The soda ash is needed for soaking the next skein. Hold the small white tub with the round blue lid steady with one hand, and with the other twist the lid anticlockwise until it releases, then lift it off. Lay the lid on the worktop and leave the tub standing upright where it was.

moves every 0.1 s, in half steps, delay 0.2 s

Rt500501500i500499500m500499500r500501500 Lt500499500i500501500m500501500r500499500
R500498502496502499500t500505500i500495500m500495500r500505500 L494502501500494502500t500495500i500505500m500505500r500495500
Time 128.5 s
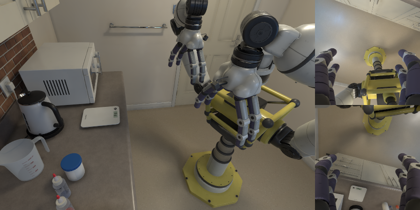C538 R545613477500600500549500413202t529383735i529616735m471616735r471384735e542575585 L571612374500600500451500587202t529617735i529383735m471383735r471617735e678571350

R499498504492506501500t500506500i500494500m500494500r500506500 L482506501497486504500t500494500i500506500m500506500r500494500
R499494508484510501500t500503500i500499500m500499500r500501500 L463512502495472507500t500497500i500501500m500501500r500499500
R498492512475516504500t500507502i500489503m500489503r500511503 L442520505492456513500t500493502i500512503m500512503r500488503e479498515
R495490517465520502500t500503500i500495500m500495500r500505500 L424526506491440519500t500497500i500506500m500506500r500494500e476496524
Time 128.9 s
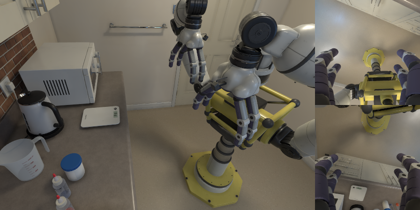C538 R545612477500600494545495411196t529389735i529611735m471611735r471389735e543576590 L567614374497600498442500581197t529611735i529389735m471389735r471611735e677570352

R495488519453524500500t500509499i500491499m500491499r500509499 L410532508490430525500t500491499i500510499m500510499r500490499e477488543
R492488523449524500500t500508499i500494498m500494498r500506498 L405530509492430527500t500492499i500507498m500507498r500493498e478486545
R494488523454522499500t500508499i500491499m500491499r500509499 L414528508494436527500t500492499i500509499m500509499r500491499
R495490517456518497500t500506500 L419528501495440530500t500493500i500506500m500506500r500494500
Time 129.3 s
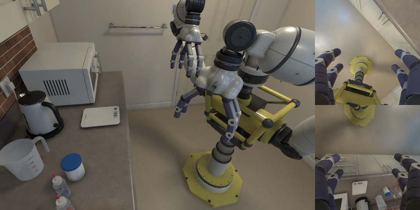C538 R544610479495594466530469410176t529399735i529600735m471600735r471400735e543587611 L549619375487598488411494545175t529601735i529401735m471401735r471599735e670568359

R493494515462512496500t500507500i500491500m500491500r500509500e519568596 L426526504499446530500t500493500i500505500m500505500r500495500
R491494517464510496500t500507500i500495500m500495500r500505500e542556590 L428524506499450530500t500493500i500505500m500505500r500495500
R493492515466508496500t500507500i500493500m500493500r500507500e553552588 L431522503501450531500t500492500i500508500m500508500r500492500
R491494517466508498500t500507500e547560583 L424526506503446533500t500492500i500505500m500505500r500495500
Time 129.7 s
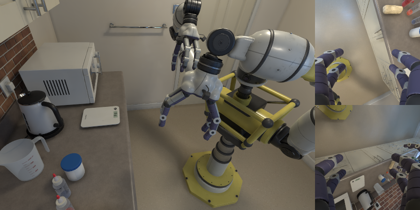C538 R542608481493581442519444419157t529408735i529591735m471591735r471409735e547600632 L532625375476595479403477504158t529592735i529408735m471408735r471592735e665566370

R489496516464506498500t500507500i500495500m500495500r500505500e538570579 L416530505504442537500t500493500i500505500m500505500r500495500
R487498518464506498500t500507500i500489500m500489500r500511500e529580574 L416528507506444539500t500494500i500510500m500510500r500489500
R485498518465504500500t500507500i500495500m500495500r500505500e517584568 L422524506506448537500t500494500i500505500m500505500r500495500
R485498516465502500500t500506500i500495500m500495500r500505500e510590560 L426526504508452538500t500495500i500505500m500505500r500495500
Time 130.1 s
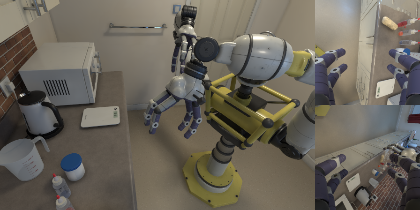C538 R540606484491564424514425435140t529417735i529583735m471583735r471417735e555614648 L515631376466589470418456463140t529582735i529417735m471417735r471583735e660565383

R481498515467500501500t500506500i500495500m500495500r500505500e500592551 L428524505508456538500t500494500i500505500m500505500r500495500
R482500513469500503500t500506500e487594540 L436522506508460536500t500494500
R480502513473500504500t500505500i500495500m500495500r500505500e479592531 L439520504509464534500t500494500i500505500m500505500r500495500
R482502511475498504500t500499500i500495500m500495500r500505500e478588525 L445518503507468530500t500501500i500505500m500505500r500495500
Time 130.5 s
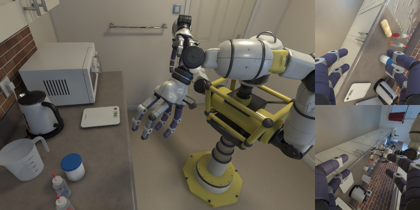C538 R536605486491544411514412455125t529426735i529576735m471576735r471424735e554634659 L499636376457582462448443436126t529574734i529423734m471423734r471576734e653566397

R487502506485500504500t500499500 L465512502505482519500t500501500i500505500m500505500e485506518
Rt500498500i500499500m500499500r500501500 L486504502500494510500t500498500i500503500m500503500e495502471
Rt500507500i500490500m500490500r500510500 Lt500495500i500507500m500507500r500492500e499502443
R502500498502500500500t500503500i500499500m500499500r500501500 Lt500498500i500501500m500501500r500499500e496506435
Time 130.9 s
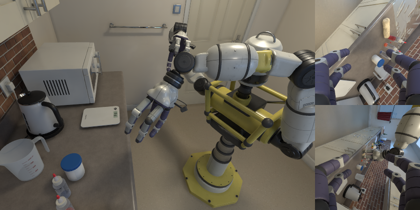C538 R534605487491532406516407467121t529426735i529572735m471572735r471428735e550647662 L491638376453577457468440427119t529573735i529428734m471428734r471572734e648568400

Rt500506500i500491500m500491500r500509500 Li500499500m500499500e491512432
Rt500499500i500504500m500504500r500496500 Le489516433
Le485520433
Le482522434
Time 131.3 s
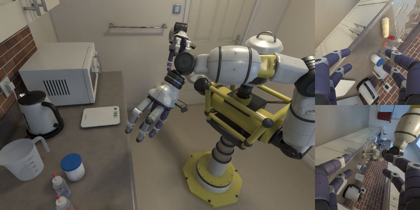C538 R534605487491532406516407466109t529431735i529566735m471566735r471434735e550646662 L491638376451576457468439428115t529571735i529430734m471430734r471570734e647570387

R498500500 Le480524438
Le479528440
Le477530442
Le475534441
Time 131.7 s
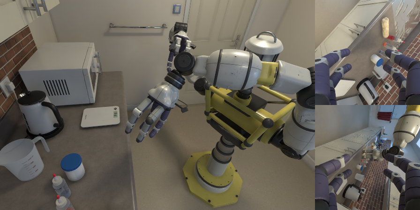C538 R534605487491533406516407466116t529430735i529571735m471571735r471429735e551646662 L491638376451576457468439428116t529571734i529429734m471429734r471571734e644574374

Le473536445
Le472538449
Le470540450
Rt500504500i500496500m500496500r500504500 L498502500t500496500i500504500m500504500r500496500e469542454
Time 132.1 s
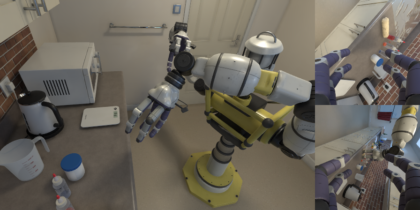C538 R534605487491533406516407466116t529430735i529571735m471571735r471429735e551646662 L491638376451576458468439427116t529571734i529429734m471429734r471571734e639582362

R495500503496500501500t500505500i500495500m500495500r500505500 L488506500503492507500t500495500i500505500m500505500r500495500e474532475
R489502504491498503500i500495500m500495500r500505500e477542502 L471512501508484513500t500499500i500501500m500501500r500499500
R483504507487498504500t500505500i500493500m500493500r500507500e471556501 L461516504509480518500t500495500i500508500m500508500r500492500
R483502503487498506500t500501500i500499500m500499500r500501500e465562500 L463514504507478519500t500498500i500502500m500502500r500498500
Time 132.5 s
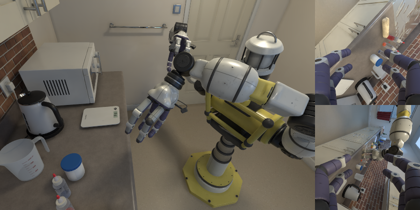C538 R533605487491530405517406469107t529434735i529567735m471567735r471433735e548650662 L489639376450575457475440424109t529567735i529433734m471433734r471567734e634588357

R487500504487498506500e464562496 L465514502507478521500t500494500i500508500m500508500r500492500
R485500504489498504500t500501500i500499500m500499500r500501500e472552497 L463514504507480521500t500495500i500504500m500504500r500496500
R488502502491498505500t500508499i500488499m500488499r500512499e484540499 L463514502509482522500t500499500i500501500m500501500r500499500
R486502502491498507500t500505500i500495500m500495500r500505500e497532504 L465514500509484520500t500493499i500510499m500510499r500490499
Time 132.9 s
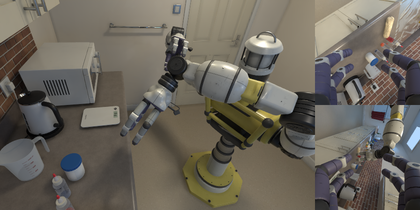C538 R529604488492520402521405479103t529436735i529565735m471565735r471436735e541663661 L480642376447570453497443418096t529562735i529439735m471439734r471560735e630589361

R488500502491498507500t500509499i500487499m500487499r500513499e501528504 L467512501511484520500t500499500i500502500m500502500r500498500
R486504502493498507500t500499500i500502500m500502500r500497500e513514508 L465514502509484520500t500494499i500508499m500508499r500492499
R486504502493498507500e524506512 L465514502509484522500t500502501i500496501m500496501r500504501
R481502503491498507500t500500501i500500501m500500501r500500501 L461516504510480526500t500500501i500500501m500500501r500500501
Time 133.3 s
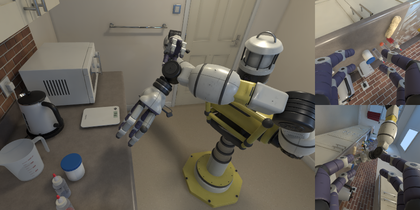C538 R526605488493513401526405486084t529444734i529553734m471553734r471446734e541668662 L473644376443566450516450415087t529558734i529445734m471445734r471555734e626591365

R467504501488498512500t500507500i500490500m500490500r500511500 L435526500518470539500t500500501i500498501m500498501r500502501
R448506498483496519500t500505500i500495500m500495500r500505500 L412540496526462553500t500498500e445542524
R425508490480494525500t500501500r500501500 L411552489526466553500e443552515
R413508484479494527500t500505499i500493499m500493499r500507499 L422554483521472546500e448556506
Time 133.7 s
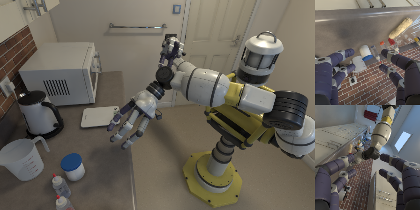C538 R520605488495504400536407495078t529447734i529550734m471550734r471450734e545671665 L459649376438557446546470416088t529557735i529444735m471444735r471556735e617597370

R428508480487496520500t500500501i500500501m500500501r500501500 L447542489513486531500e453572468
R451504480494498511500t500504500i500495500m500495500r500505500 L471526489507494519500e455596428
R464502482497500506500t500500501i500504500m500504500r500496500 L485514481504496515500e462600423
R466504482499502506500i500503500m500503500r500497500 L485514481502496512500e467592440
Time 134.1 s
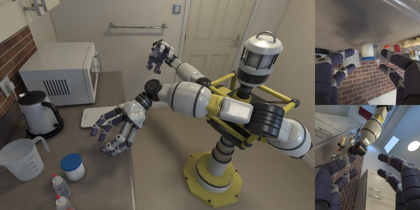C538 R505605484501492400550413507074t529449735i529549735m471549735r471452734e538675661 L447658373435549442563492423087t529557735i529443735m471443735r471556735e606613365

R464506484499502506500t500499500 L484516485502496511500e472580459
R466504482499500506500 L488514488501496508500e480564472
R474502488499500506500 L494510489499498506500e487542482
R487500496
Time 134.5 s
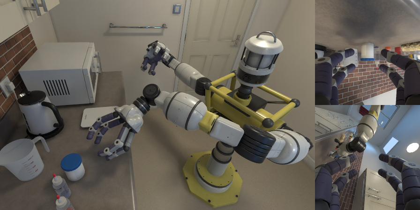C538 R498606480502492400554416508076t529449735i529551735m471551735r471449734e532676658 L444660370434547442566499425087t529557735i529443735m471443735r471556735e600629356

L500500498
hold
hold
hold
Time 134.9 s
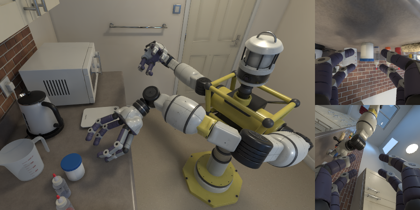C538 R496606480501491400555417508076t529449735i529551735m471551735r471449734e531676657 L444661369433545441566500425087t529557735i529443735m471443735r471556735e599632355

L500500500
R500500500
L502500500
hold
hold
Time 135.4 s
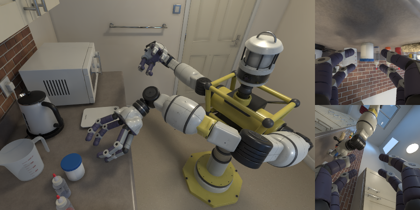C538 R496606480501491400555417508076t529449735i529551735m471551735r471449734e531676657 L444661369433545441566500425087t529557735i529443735m471443735r471556735e599632355

hold
L491508492
L480514485
L466526472
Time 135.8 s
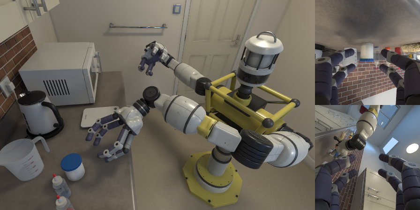C538 R496606480501491400555417508076t529449735i529551735m471551735r471449734e531676657 L444661369433545441566500425087t529557735i529443735m471443735r471556735e599632355

L455534466
L450538461
L448534461
L454526462
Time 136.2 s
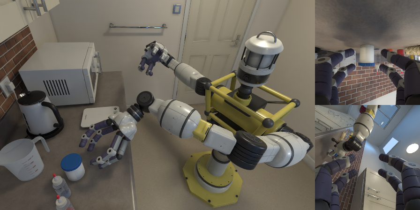C538 R496606480501491400555417508076t529449735i529551735m471551735r471449734e531676657 L435668362434546441566499425087t529557735i529443735m471443735r471556735e595638358

L459518467t500499500i500501500m500501500r500499500
L462514470t500494499i500508499m500508499r500492499
L468510472t500495500i500505500m500505500r500495500
L477506480t500495500i500505500m500505500r500495500
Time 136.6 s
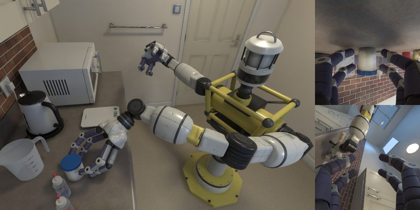C538 R496606480501491400555417508076t529449735i529551735m471551735r471449734e531676657 L426672354434546441566499425083t529555735i529446735m471446735r471554735e591644362

L484502487t500499500
Lt500491498i500514497m500514497r500486497
L498500500t500499500i500501500m500501500r500499500
Lt500494499i500509498m500509498r500491498
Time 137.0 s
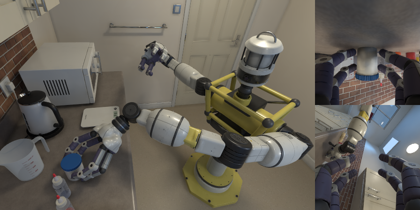C538 R496606480501491400555417508076t529449735i529551735m471551735r471449734e531676657 L422673351433546441566500425070t529548734i529453734m471453734r471547734e590646364

Lt500496501i500498501m500498501r500501501
Lt500490501
Lt500498500i500506499m500506499r500493499
Lt500490496i500523494m500524494r500478494
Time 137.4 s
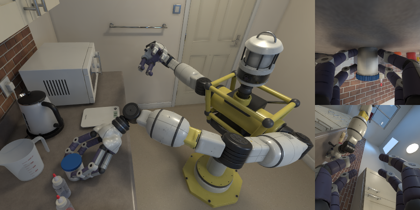C538 R496606480501491400555417508076t529449735i529551735m471551735r471449734e531676657 L422673351433545441566500425063t529543735i529454734m471454734r471546735e590646363

Lt500481493i500538488m500538488r500466489
Lt500476492i500537488m500537488r500463488
hold
Li500534489m500534489
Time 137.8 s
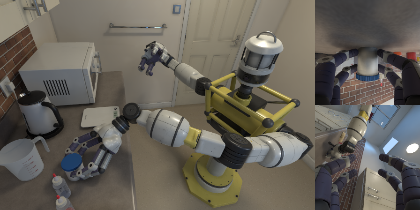C538 R496606480501491400555417508076t529449735i529551735m471551735r471449734e531676657 L422673351433545441566500425057t529542734i529459733m471459733r471543734e590646363

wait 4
L498498502
hold
hold
hold
R487502490 L502486500
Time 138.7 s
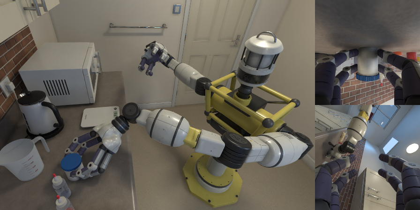C538 R496606480501491400555417508076t529449735i529551735m471551735r471449734e531676657 L422673351433545441566500425057t529542734i529459733m471459733r471543734e590647364

R471502477502498502500 L502470500500502500500
R452504462505496505500 L509456506501512494500
R438508447509496508500 L516456513502524488500
R430510430515498507500 L526468516500534486500e542468428
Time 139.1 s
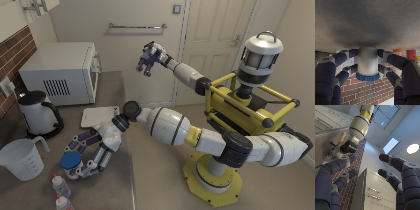C538 R490607475503493400556418507077t529449735i529551735m471551735r471449734e524676652 L423668352432547443563499423057t529542734i529459733m471459733r471543734e591644363

R426512417522500504500 L529486519501542484500e549478413
R430512409530502501500e395478384 L531498519501546484500e549490411
R439514405535502500500e407462375 L529496519500548486500
R449512404537504498500e419446373 L529496521502546488500
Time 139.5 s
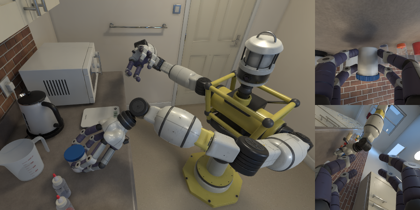C538 R476610459506509401559420496077t529449735i529551735m471551735r471449734e502676630 L428664357425554463540492409057t529542734i529459733m471459733r471543734e600639347

R453516403541508499500 L529496519502546490500
R457518402545510499500 L529502519501546492500
R465516403545510499500 L530498517499546494500
R470518408545512499500 L529496523499548496500
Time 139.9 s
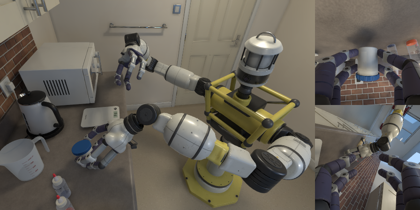C538 R466615439505537407558423473077t529449735i529551735m471551735r471449734e487663601 L434664363421560487508489401057t529542734i529459733m471459733r471543734e608642334

R475518415544512503500 L529498523500550498500
R481518420542512505500 L531500523502554500500
R486520423542512505500 L533500522502554502500
R486522423542514505500 L530500525501554506500
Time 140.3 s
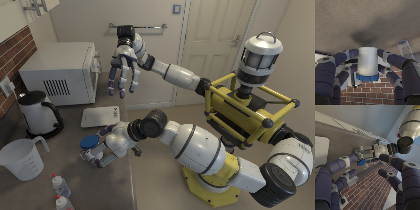C538 R460621421502564423556436448077t529449735i529551735m471551735r471449734e482645572 L440664369423562514472488405057t529542734i529459733m471459733r471543734e612649325

R491524421542514505500e535398374 L527502521501548508500
R492524426541514507500e552386381 L525500518503544509500
R493522430539514508500e562392380 L525498522503542509500
R494522436537514508500 L523500520502540511500
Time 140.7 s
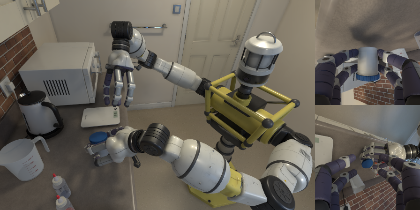C538 R458627406497584445553455428077t529449735i529551735m471551735r471449734e489625544 L446664375430559541441485421057t529542734i529459733m471459733r471543734e612660321

R493526442535514510500 L519506519502536511500
R495530442533512509500 L517504517505532509500
R501530443531512509500 L517500517505530509500
R501530458525510510500 L512500512503522509500
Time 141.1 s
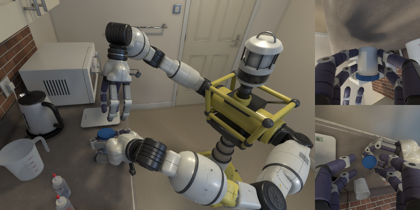C538 R456633395491595469548477415077t529449735i529551735m471551735r471449734e502613515 L451664380440553560423481440057t529542734i529459733m471459733r471543734e609667323

R502528474517508509500 L507502509501514506500
R499516492509506508500 L503500507502506502500
hold
R500500498 L500500500500500500500
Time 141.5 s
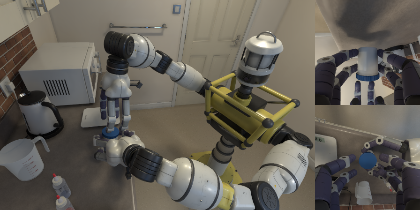C538 R456639389486598483544491411077t529449735i529551735m471551735r471449734e510612498 L453664382446550568417478449057t529542734i529459733m471459733r471543734e607670325

hold
hold
R500500500
R500504500 L502498500
R497516495
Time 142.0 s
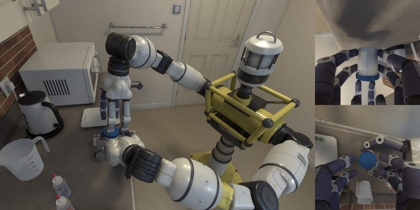C538 R456639389485597483544492411077t529449735i529551735m471551735r471449734e510612499 L454664382446550568417478449057t529542734i529459733m471459733r471543734e607670325

R493530493
R489542492500500498500
R491542492t500507500i500493500m500493500r500506500
R495532493t500512500i500488500m500488500r500511500
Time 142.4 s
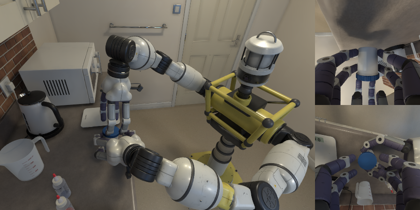C538 R456643388485597484544492411077t529449735i529551735m471551735r471449734e507614499 L454664382446550568417478449057t529542734i529459733m471459733r471543734e607670325

R496520497t500512500i500488500m500488500r500511500
R498510500t500512500i500488500m500488500r500511500
Rt500499500i500499500m500501500r500511501
Rt500506498i500491497m500491497r500507498 L500498500
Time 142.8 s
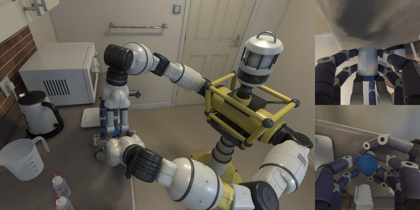C538 R454649387485598484544492411054t529461735i529541735m471541735r471459734e505617500 L454664382446550568417478449057t529542734i529459733m471459733r471543734e607670325

Rt500516494i500477492m500476492r500520493
Rt500525491i500463487m500462487r500533487
Rt500526491i500463487m500462487r500535487 Lt500484495i500524493m500524493r500475493
L500500500t500495499i500507499m500507499r500492499
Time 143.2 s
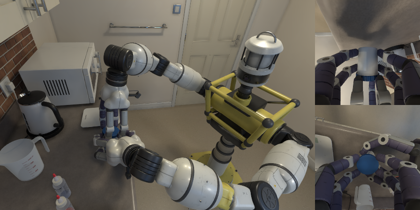C538 R454649387485598484544492411050t530463734i529539734m471539734r471462734e505617500 L454664382446550568417478449057t530542734i529459733m471459733r471543734e607670325

Lt500501500i500499500m500499500r500501500
Rm500464487 Lt500503500i500497500m500497500r500503500
Lt500505500i500495500m500495500r500504500
Lt500508500i500491500m500492500r500507500
Li500491500m500492500
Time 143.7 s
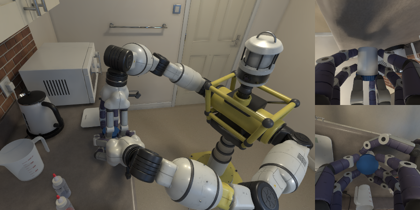C538 R454649387485598484544492411049t531463734i529538734m471538734r471462734e505617500 L454664382446550568416478449064t530545734i529456734m471455734r471547734e607670325

Lt500503500i500495500m500496500r500503500
L500502500i500499501m500499501
L498504500
L498506498
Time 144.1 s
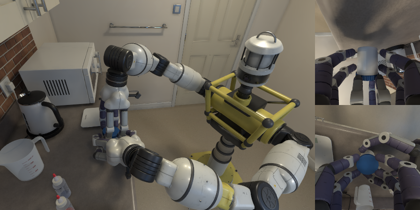C538 R454650387485598484544492411049t531463734i529538734m471538734r471462734e505617500 L454664382446550568417478449079t530552734i529447734m471448734r471552734e607670325

L498508498
L500506500t500500501
hold
hold
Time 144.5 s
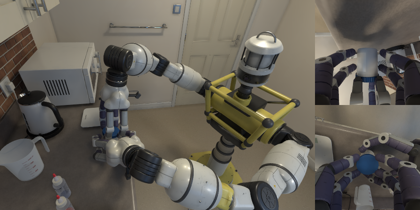C538 R454650387485598484544492411049t531463734i529538734m471538734r471462734e505617500 L453665382446550568417478449079t530552734i529448735m471448735r471552734e607671325

Lt500498500i500501500m500502500r500499500
Lt500495500i500505500m500505500r500496500
hold
Lt500499500i500501500m500502500r500499500
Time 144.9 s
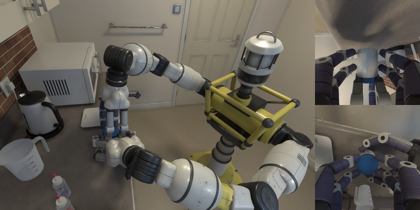C538 R454650387485598484544492411049t531463734i529538734m471538734r471462734e505617500 L453665382446550568417478449075t530550735i529449735m471450735r471551734e607671325

Rt498525491i501464487m501464487r501535486 Lt500494498i500507498m500508498r500493499
Lt500493500i500506500m500506500r500495500
Lt500489500i500511500m500511500r500489500
Ri501464487m501464487r501535487 Lt500497499i500505499m500506499r500494499
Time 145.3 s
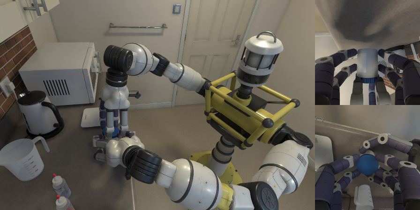C538 R454650387485598484544492411049t530463734i529538734m471538734r471462734e505617500 L453665382446550568417478449064t530544734i529455734m471456734r471546734e607671325

Lt500488496i500520495m500521494r500480495
Lt500478492i500533489m500534488r500467489
Lt500475492i500536488m500537487r500464488
hold
Lm500535488
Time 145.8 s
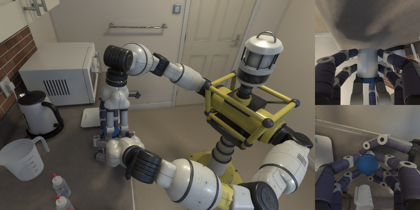C538 R454649386485598484544492411049t530463734i529538734m471538734r471462734e505617500 L453665382446550568417478449058t530542734i529458734m471459734r471543734e607671325

Ri501464487m501464487r501535487
Ri501464487m501464487r501535487
Ri501464487m501464487r501535487
R500498500500494502500i501464487m501464487r501535487
R500498500502484502500i501464487m501464487r501535487
R500498500503474505500i501464487m501464487r501535487
R500500500505464507500t499524492i501464487m501464487r501535487
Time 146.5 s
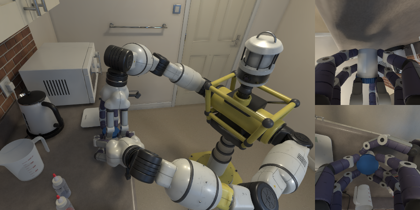C538 R454649387485597483548492413049t530463734i529538734m471538734r471462734e505617500 L453665382445550567417478449058t530541733i529458734m471459734r471542733e607671325

R500500500507450509500i501464487m501464487r501535487
R500498502511436510500i502464487m502464487r501535487
R500498502512422512500i502464487m502464487r502535487
R500498500514410516500i502464487m502464487r502535487
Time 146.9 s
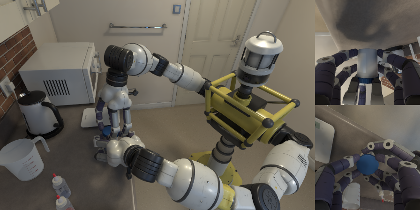C538 R454649386485597483574499433049t531463734i529538734m471538734r471462734e505617500 L453665382444549567418478447058t530541733i529458734m471459734r471542733e608671323

R500498502515402519500i502464487m502464487r502535487
R502498500516404517500i502464487m502464487r502535487
R500498500516404517500i502464487m502464487r502535487
R500500500514406516500i502464487m502464487r502535487 L500500498
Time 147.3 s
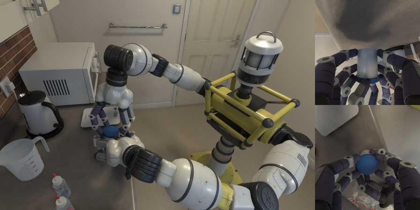C538 R454649387485598483599514496049t531463734i529538734m471538734r471462734e504619500 L453665382446550568417478449058t530541733i529458734m471459734r471542733e607671325

R500498500514404516500i502464487m502464487r502535487
R500498500514404516500i502464487m502464487r502535487
R500498500514408516500t498524492i502464487m502464487r502535487
R500498500515406519500i502464487m502464487r502535487
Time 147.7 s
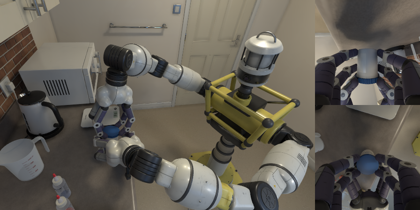C538 R454649386486598483575522563049t531463734i529538734m471538734r471462734e504620499 L453665382446550568417478449058t530541733i529458734m471459734r471542733e607671325

R500498500515406519500i502464487m502464487r502535487
R500498500514406516500i502464487m502464487r502535487
R500498502514404516500i502464487m502464487r502535487
R500498502514408516500i502464487m502464487r502535487
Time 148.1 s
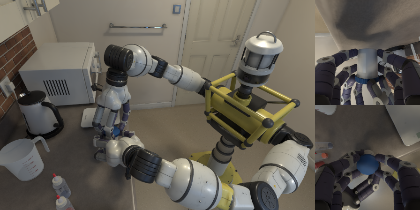C538 R454649386485597483512519598049t530463734i529538734m471538734r471462734e503621499 L453665382446550568417478449058t530541733i529458734m471459734r471542733e607671325

R500498500516408517500i502465487m502464487r502535487
R500498500516406517500i502465487m502464487r502535486
R500500500516404517500i502464487m502464487r502535486
R500498502514406516500i502464487m502464487r502535487
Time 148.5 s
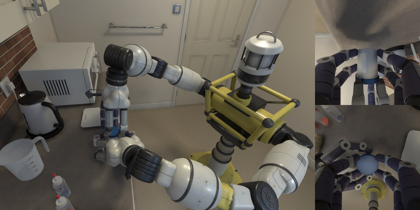C538 R455649386485598483444506582049t530463734i529538734m471538734r471462734e503621499 L453665382446550568417478449058t530541733i529458734m471459734r471542733e607670325

R500498500514406516500i502465487m502464487r502535487
R500498500514406516500i502465487m502464487r502535487
R500498500516406517500i502465487m502464487r502535487
R500498502516404517500i502464487m502464487r502535487
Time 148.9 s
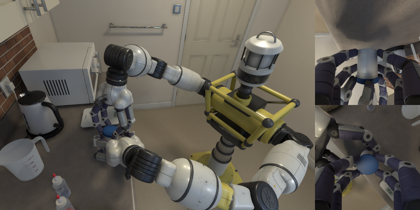C538 R455649387485597483404490526049t530463734i529538734m471538734r471462734e503622499 L453665382446550568417478449058t530541733i529458734m471459734r471542733e607671325

R500496502516404517500i502464487m502464487r502535487
R500496502516404517500i502464487m502464487r502535487
R500496500512418514500i502464487m502464487r502535486
R500494500510434512500i502464487m502464487r502535487 Lt500475492i500537487m500538487r500464488
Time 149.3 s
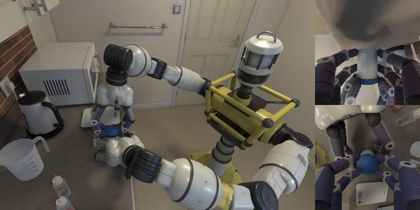C538 R454649387486598483413479455049t530463734i529538734m471538734r471462734e503623498 L453665382446550568417478449058t530541733i529458734m471459734r471542733e607670325

R500496502509454510500i502464487m502464487r502535487
R502494500505474507500i502464487m502464487r502535487 L502498500500500500500
R502494502502490502500i503464487m503464487r502535487
Ri503464487m503464487r503535487
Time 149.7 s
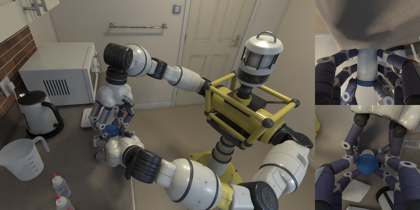C538 R455647387485597483437477425049t530463734i529538734m471538734r471462734e503622498 L453665382446550568417478449057t530541733i529458734m471459734r471542733e607671325

R500500500500500500500i503464487m503464487r503535487
Ri503464487m503464487r503535487
Ri503464487m503464487r503535486
Ri503464487m503464487r503535486
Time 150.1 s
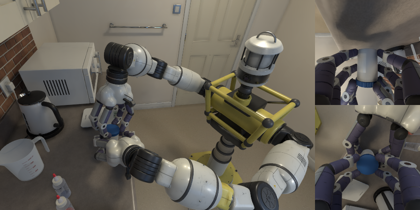C538 R455647387485597483439477424049t530463734i529538734m471538734r471462734e503622498 L453665382446550567417479449057t530541733i529458734m471459734r471542733e607670325

Ri503464487m503464487r503535487
R500498500i503464487m503464487r503535487
R501484504i503464487m503464487r503535487
R502472512i503464487m503464487r503535487 L498498498500498500500
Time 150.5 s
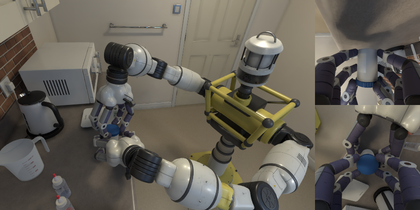C538 R455647387485597483438477425049t530463734i529538734m471538734r471462733e503622498 L453665382446550568417479449057t530541733i529458734m471459734r471542733e607670325

R496470538i503464487m503464487r503535487 L495498495498492498500
R485482564502500498500i503464487m503464487r503535487 L489496492499482494500
R475496591i503464487m503464487r503535487e463500579 L482498485498470489500
R472506599503500496500i503464487m503464487r503535486e462502595 L477496478496460487500
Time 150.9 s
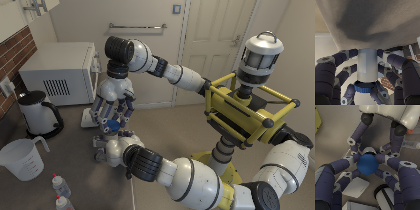C538 R454642394485598484438478424049t530463734i529538734m471538734r471462733e502620503 L452665381443552564420480444057t530541733i529458734m471459734r471542733e608669324

R470510609503500496500i503464487m503464487r503535486e467494602 L474492475496452487500
R470510607503500494500i503464487m503464487r503535487e474498597 L474494475498448488500
R468512606503500494500i503464487m503464487r503535487e475506589 L472496473498446489500
R469512604503500492500i503464487m503464487r503535487e480508584 L472496475499448492500
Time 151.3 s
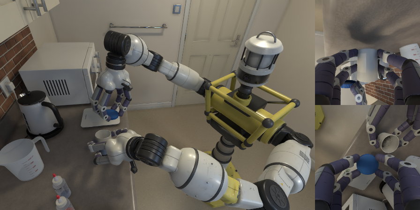C538 R448644416485598485438479424049t530463734i529538734m471538734r471462733e494620525 L446665375430559542441486420057t530541733i529458734m471459734r471542733e612660321

R470510607i503464487m503464487r503535486e488496585 L469496477499448496500
R471508605505500495500i503464487m503464487r503535486e493498580 L471494477500448498500
R471510605i503464487m503464487r503535487e491508578 L471496479500448500500
R469514602505500495500i503464487m503464487r503535487e492514574 L470498475500448500500
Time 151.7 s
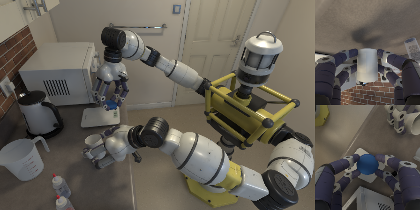C538 R441646438488598486438482424049t530463734i529538734m471538734r471462733e491621544 L439664368422561514475489404057t530541733i529458734m471459734r471542733e612648325

R470512607i503464487m503464487r503535486 L468500474499446504500
R471512605505500497500i503464487m503464487r503535486 L467494476501448508500
R471514603505500497500i503464487m503464487r503535486e499514567 L467498476500448510500
R469522600507500495500i503464487m503464487r503535487e509502566 L466500474500446510500
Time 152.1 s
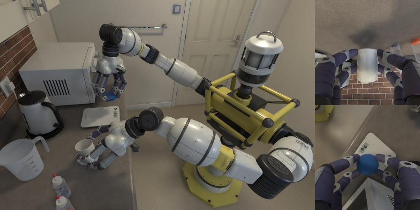C538 R435648460490599488438484423049t530463734i529538734m471538734r471462733e489625561 L433664362421559485512491401057t530541733i529458734m471459734r471542733e607640335

R473534593507502495500i503464487m503464487r503535487e506508560 L467500478498448514500
R477548581507502493500i503464487m503464487r503535487e500520551 L467498476497448518500
R479568566510500491500i503464487m503464487r503535486e496530540 L469506479497452518500
R483580554511500492500i503464487m503464487r503535486 L471518481497456518500
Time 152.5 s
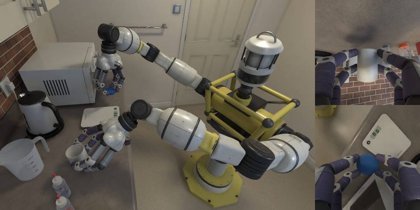C538 R429655480493599491437489423049t530463734i529538734m471538734r471462733e490628575 L426664355427552457548496413057t530541733i529458734m471459734r471542733e598638353

R487578542511500494500i503464487m503464487r503535486 L484530489496472513500
R490568537509500493500i503464487m503464487r503535487 L495538495
R494552523507500495500i503464487m503464487r503535487 L501534496
R496540513505500497500i503464487m503464487r503535486 L500524498t500477494i500534489m500535489r500466490
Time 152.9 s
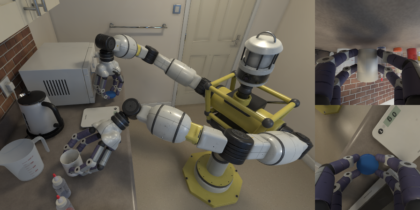C538 R426672490499600498437497422049t530463734i529538734m471538734r471462733e488635581 L422669351433546442566501425057t530541733i529458734m471459734r471542733e591643365

R497528506i503464487m503464487r503535486 L500512502t500480495i500530491m500530491r500471492
R500518502i503464487m503464487r503535487 L502504500t500482495i500527492m500528492r500473493
Ri503464487m503464487r503535487 L502502500t500487497i500520495m500520495r500481496
R500500500i503464487m503464487r503535486 L500502500t500497499i500507499m500506499r500493499
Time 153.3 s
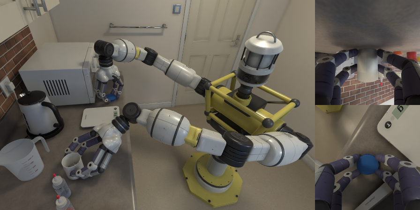C538 R426678492500600500437500422049t530463734i529538734m471538734r471462733e487638583 L422673351433545442566500424058t530542734i529458734m471459734r471543733e590644364

Ri504464487m503464487r503535486 Lt500502501i500498501m500498501r500501501
Ri504464487m504464487r503535486 L500500500t500502500m500497500r500501500
Ri504464487m504464487r504535487 Lt500501500i500499500m500498500
Ri504464487m504464487r504535487 Lr500499500
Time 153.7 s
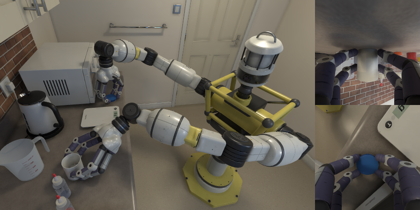C538 R426679492500600500437500422049t530463734i529538734m471538734r471462733e487638583 L422673351433546442566500425064t530545735i529455735m471455735r471545735e590645364

Ri504464487m504464487r504535486
Ri504464487m504464487r504535486
Rt498521493i503469490m503469490r503530489 Lt500501500i500499500m500499500r500501500
R500502500t499509498i501487497m501487497r501513497
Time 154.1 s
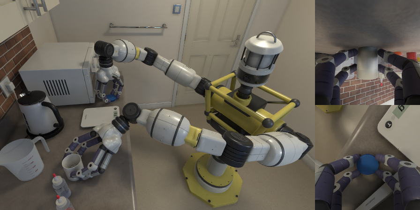C538 R426678492500600500437500422049t530463734i529538734m471538734r471462733e487638583 L422673351433546442566500425065t530545734i529455735m471455735r471545735e590644364

Rt500499500i500501500m500501500r500499500 L500502500t500502500i500497500m500497500r500502500
Rt500497500i500502500m500502500r500498500 L500504500t500502500i500498500m500498500r500502500
R500498500t500496500i500504500m500504500r500496500 Lt500503500i500497500m500497500r500503500
R500486500t500488500i500512500m500511500r500488500 Lt500509500i500491500m500491500r500509500
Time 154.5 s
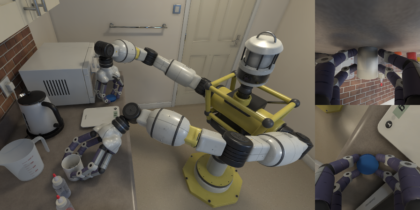C538 R426679492500600500437500422054t530460734i529540734m471541734r471460734e487638583 L422673351433546442566500424069t530547735i529453735m471452735r471547735e590645364

R502474500t500487500i500513500m500513500r500486500
R508452501t500493500i500508500m500507500r500492500e508472489 L507498505t500506500r500506500
R515432505i500501500r500499500e512462488 L516496513
R527416508i500499500m500499500e521446493 L529490523
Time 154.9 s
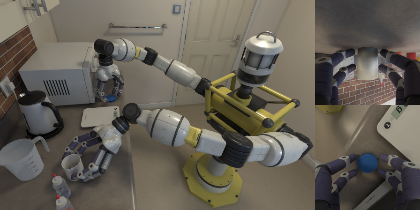C538 R426674492500600500437500422079t530448734i529552734m471552734r471447734e488636582 L422674351433545442566500425085t530556734i529445735m471444735r471555735e591644363

R535418512e526444502 L538486530
R533430511e524450502 L546480542
R527444508e520458499 L551474545
R517464507e516468499 L551468545
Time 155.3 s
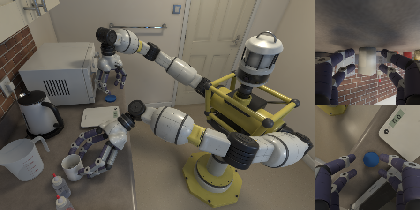C538 R432657494500600499437499422078t530449734i529552734m471552734r471449734e492625582 L430671358432544442565500424087t530556734i529444735m471444735r471556735e594639358

R510478504e512478498 L548466542
R504490503 L543466537
R502498500 L534476530
L521484520
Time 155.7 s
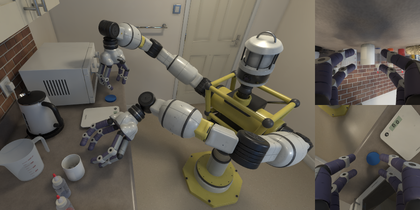C538 R435651495500600499437500422078t530449734i529552734m471552734r471449734e495620582 L440664367432544442565500424087t530556734i529444735m471444735r471556735e599632355

L512490512500498498500e497500504
L505494505e495506503
hold
hold
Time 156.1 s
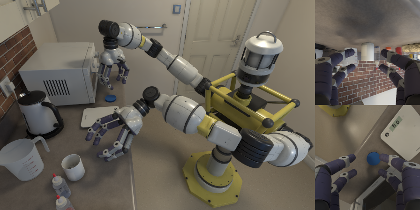C538 R435651495500600500437500422078t530449734i529552734m471552734r471449734e495620582 L444661370433545442566500425087t530556734i529444735m471444735r471556735e599631355

hold
hold
hold
hold
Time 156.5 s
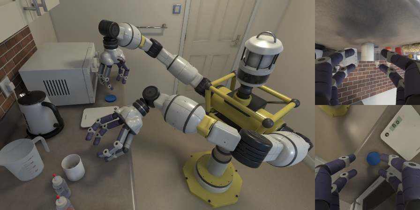C538 R435651495500600500437500422078t530449734i529552734m471552734r471449734e495620582 L444661370433545441566500425087t530556734i529444735m471444735r471556735e599631356

hold
hold
hold
hold
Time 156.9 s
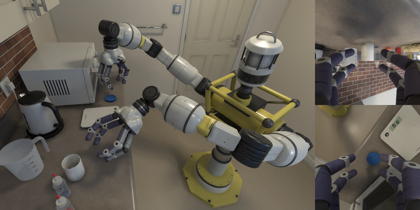C538 R435651495500600500437500422078t530449734i529552734m471552734r471449734e495620582 L444661370433545441566500425087t530556734i529444735m471444735r471556735e599631356

hold
hold
hold
hold
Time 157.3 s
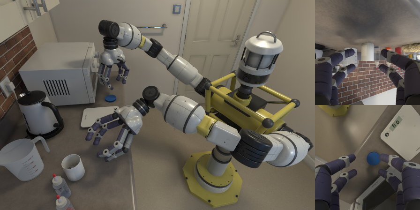C538 R435651495500600500437500422078t530449734i529552734m471552734r471449734e495620582 L444661370433545441566500425087t530556734i529444735m471444735r471556735e599631356

done
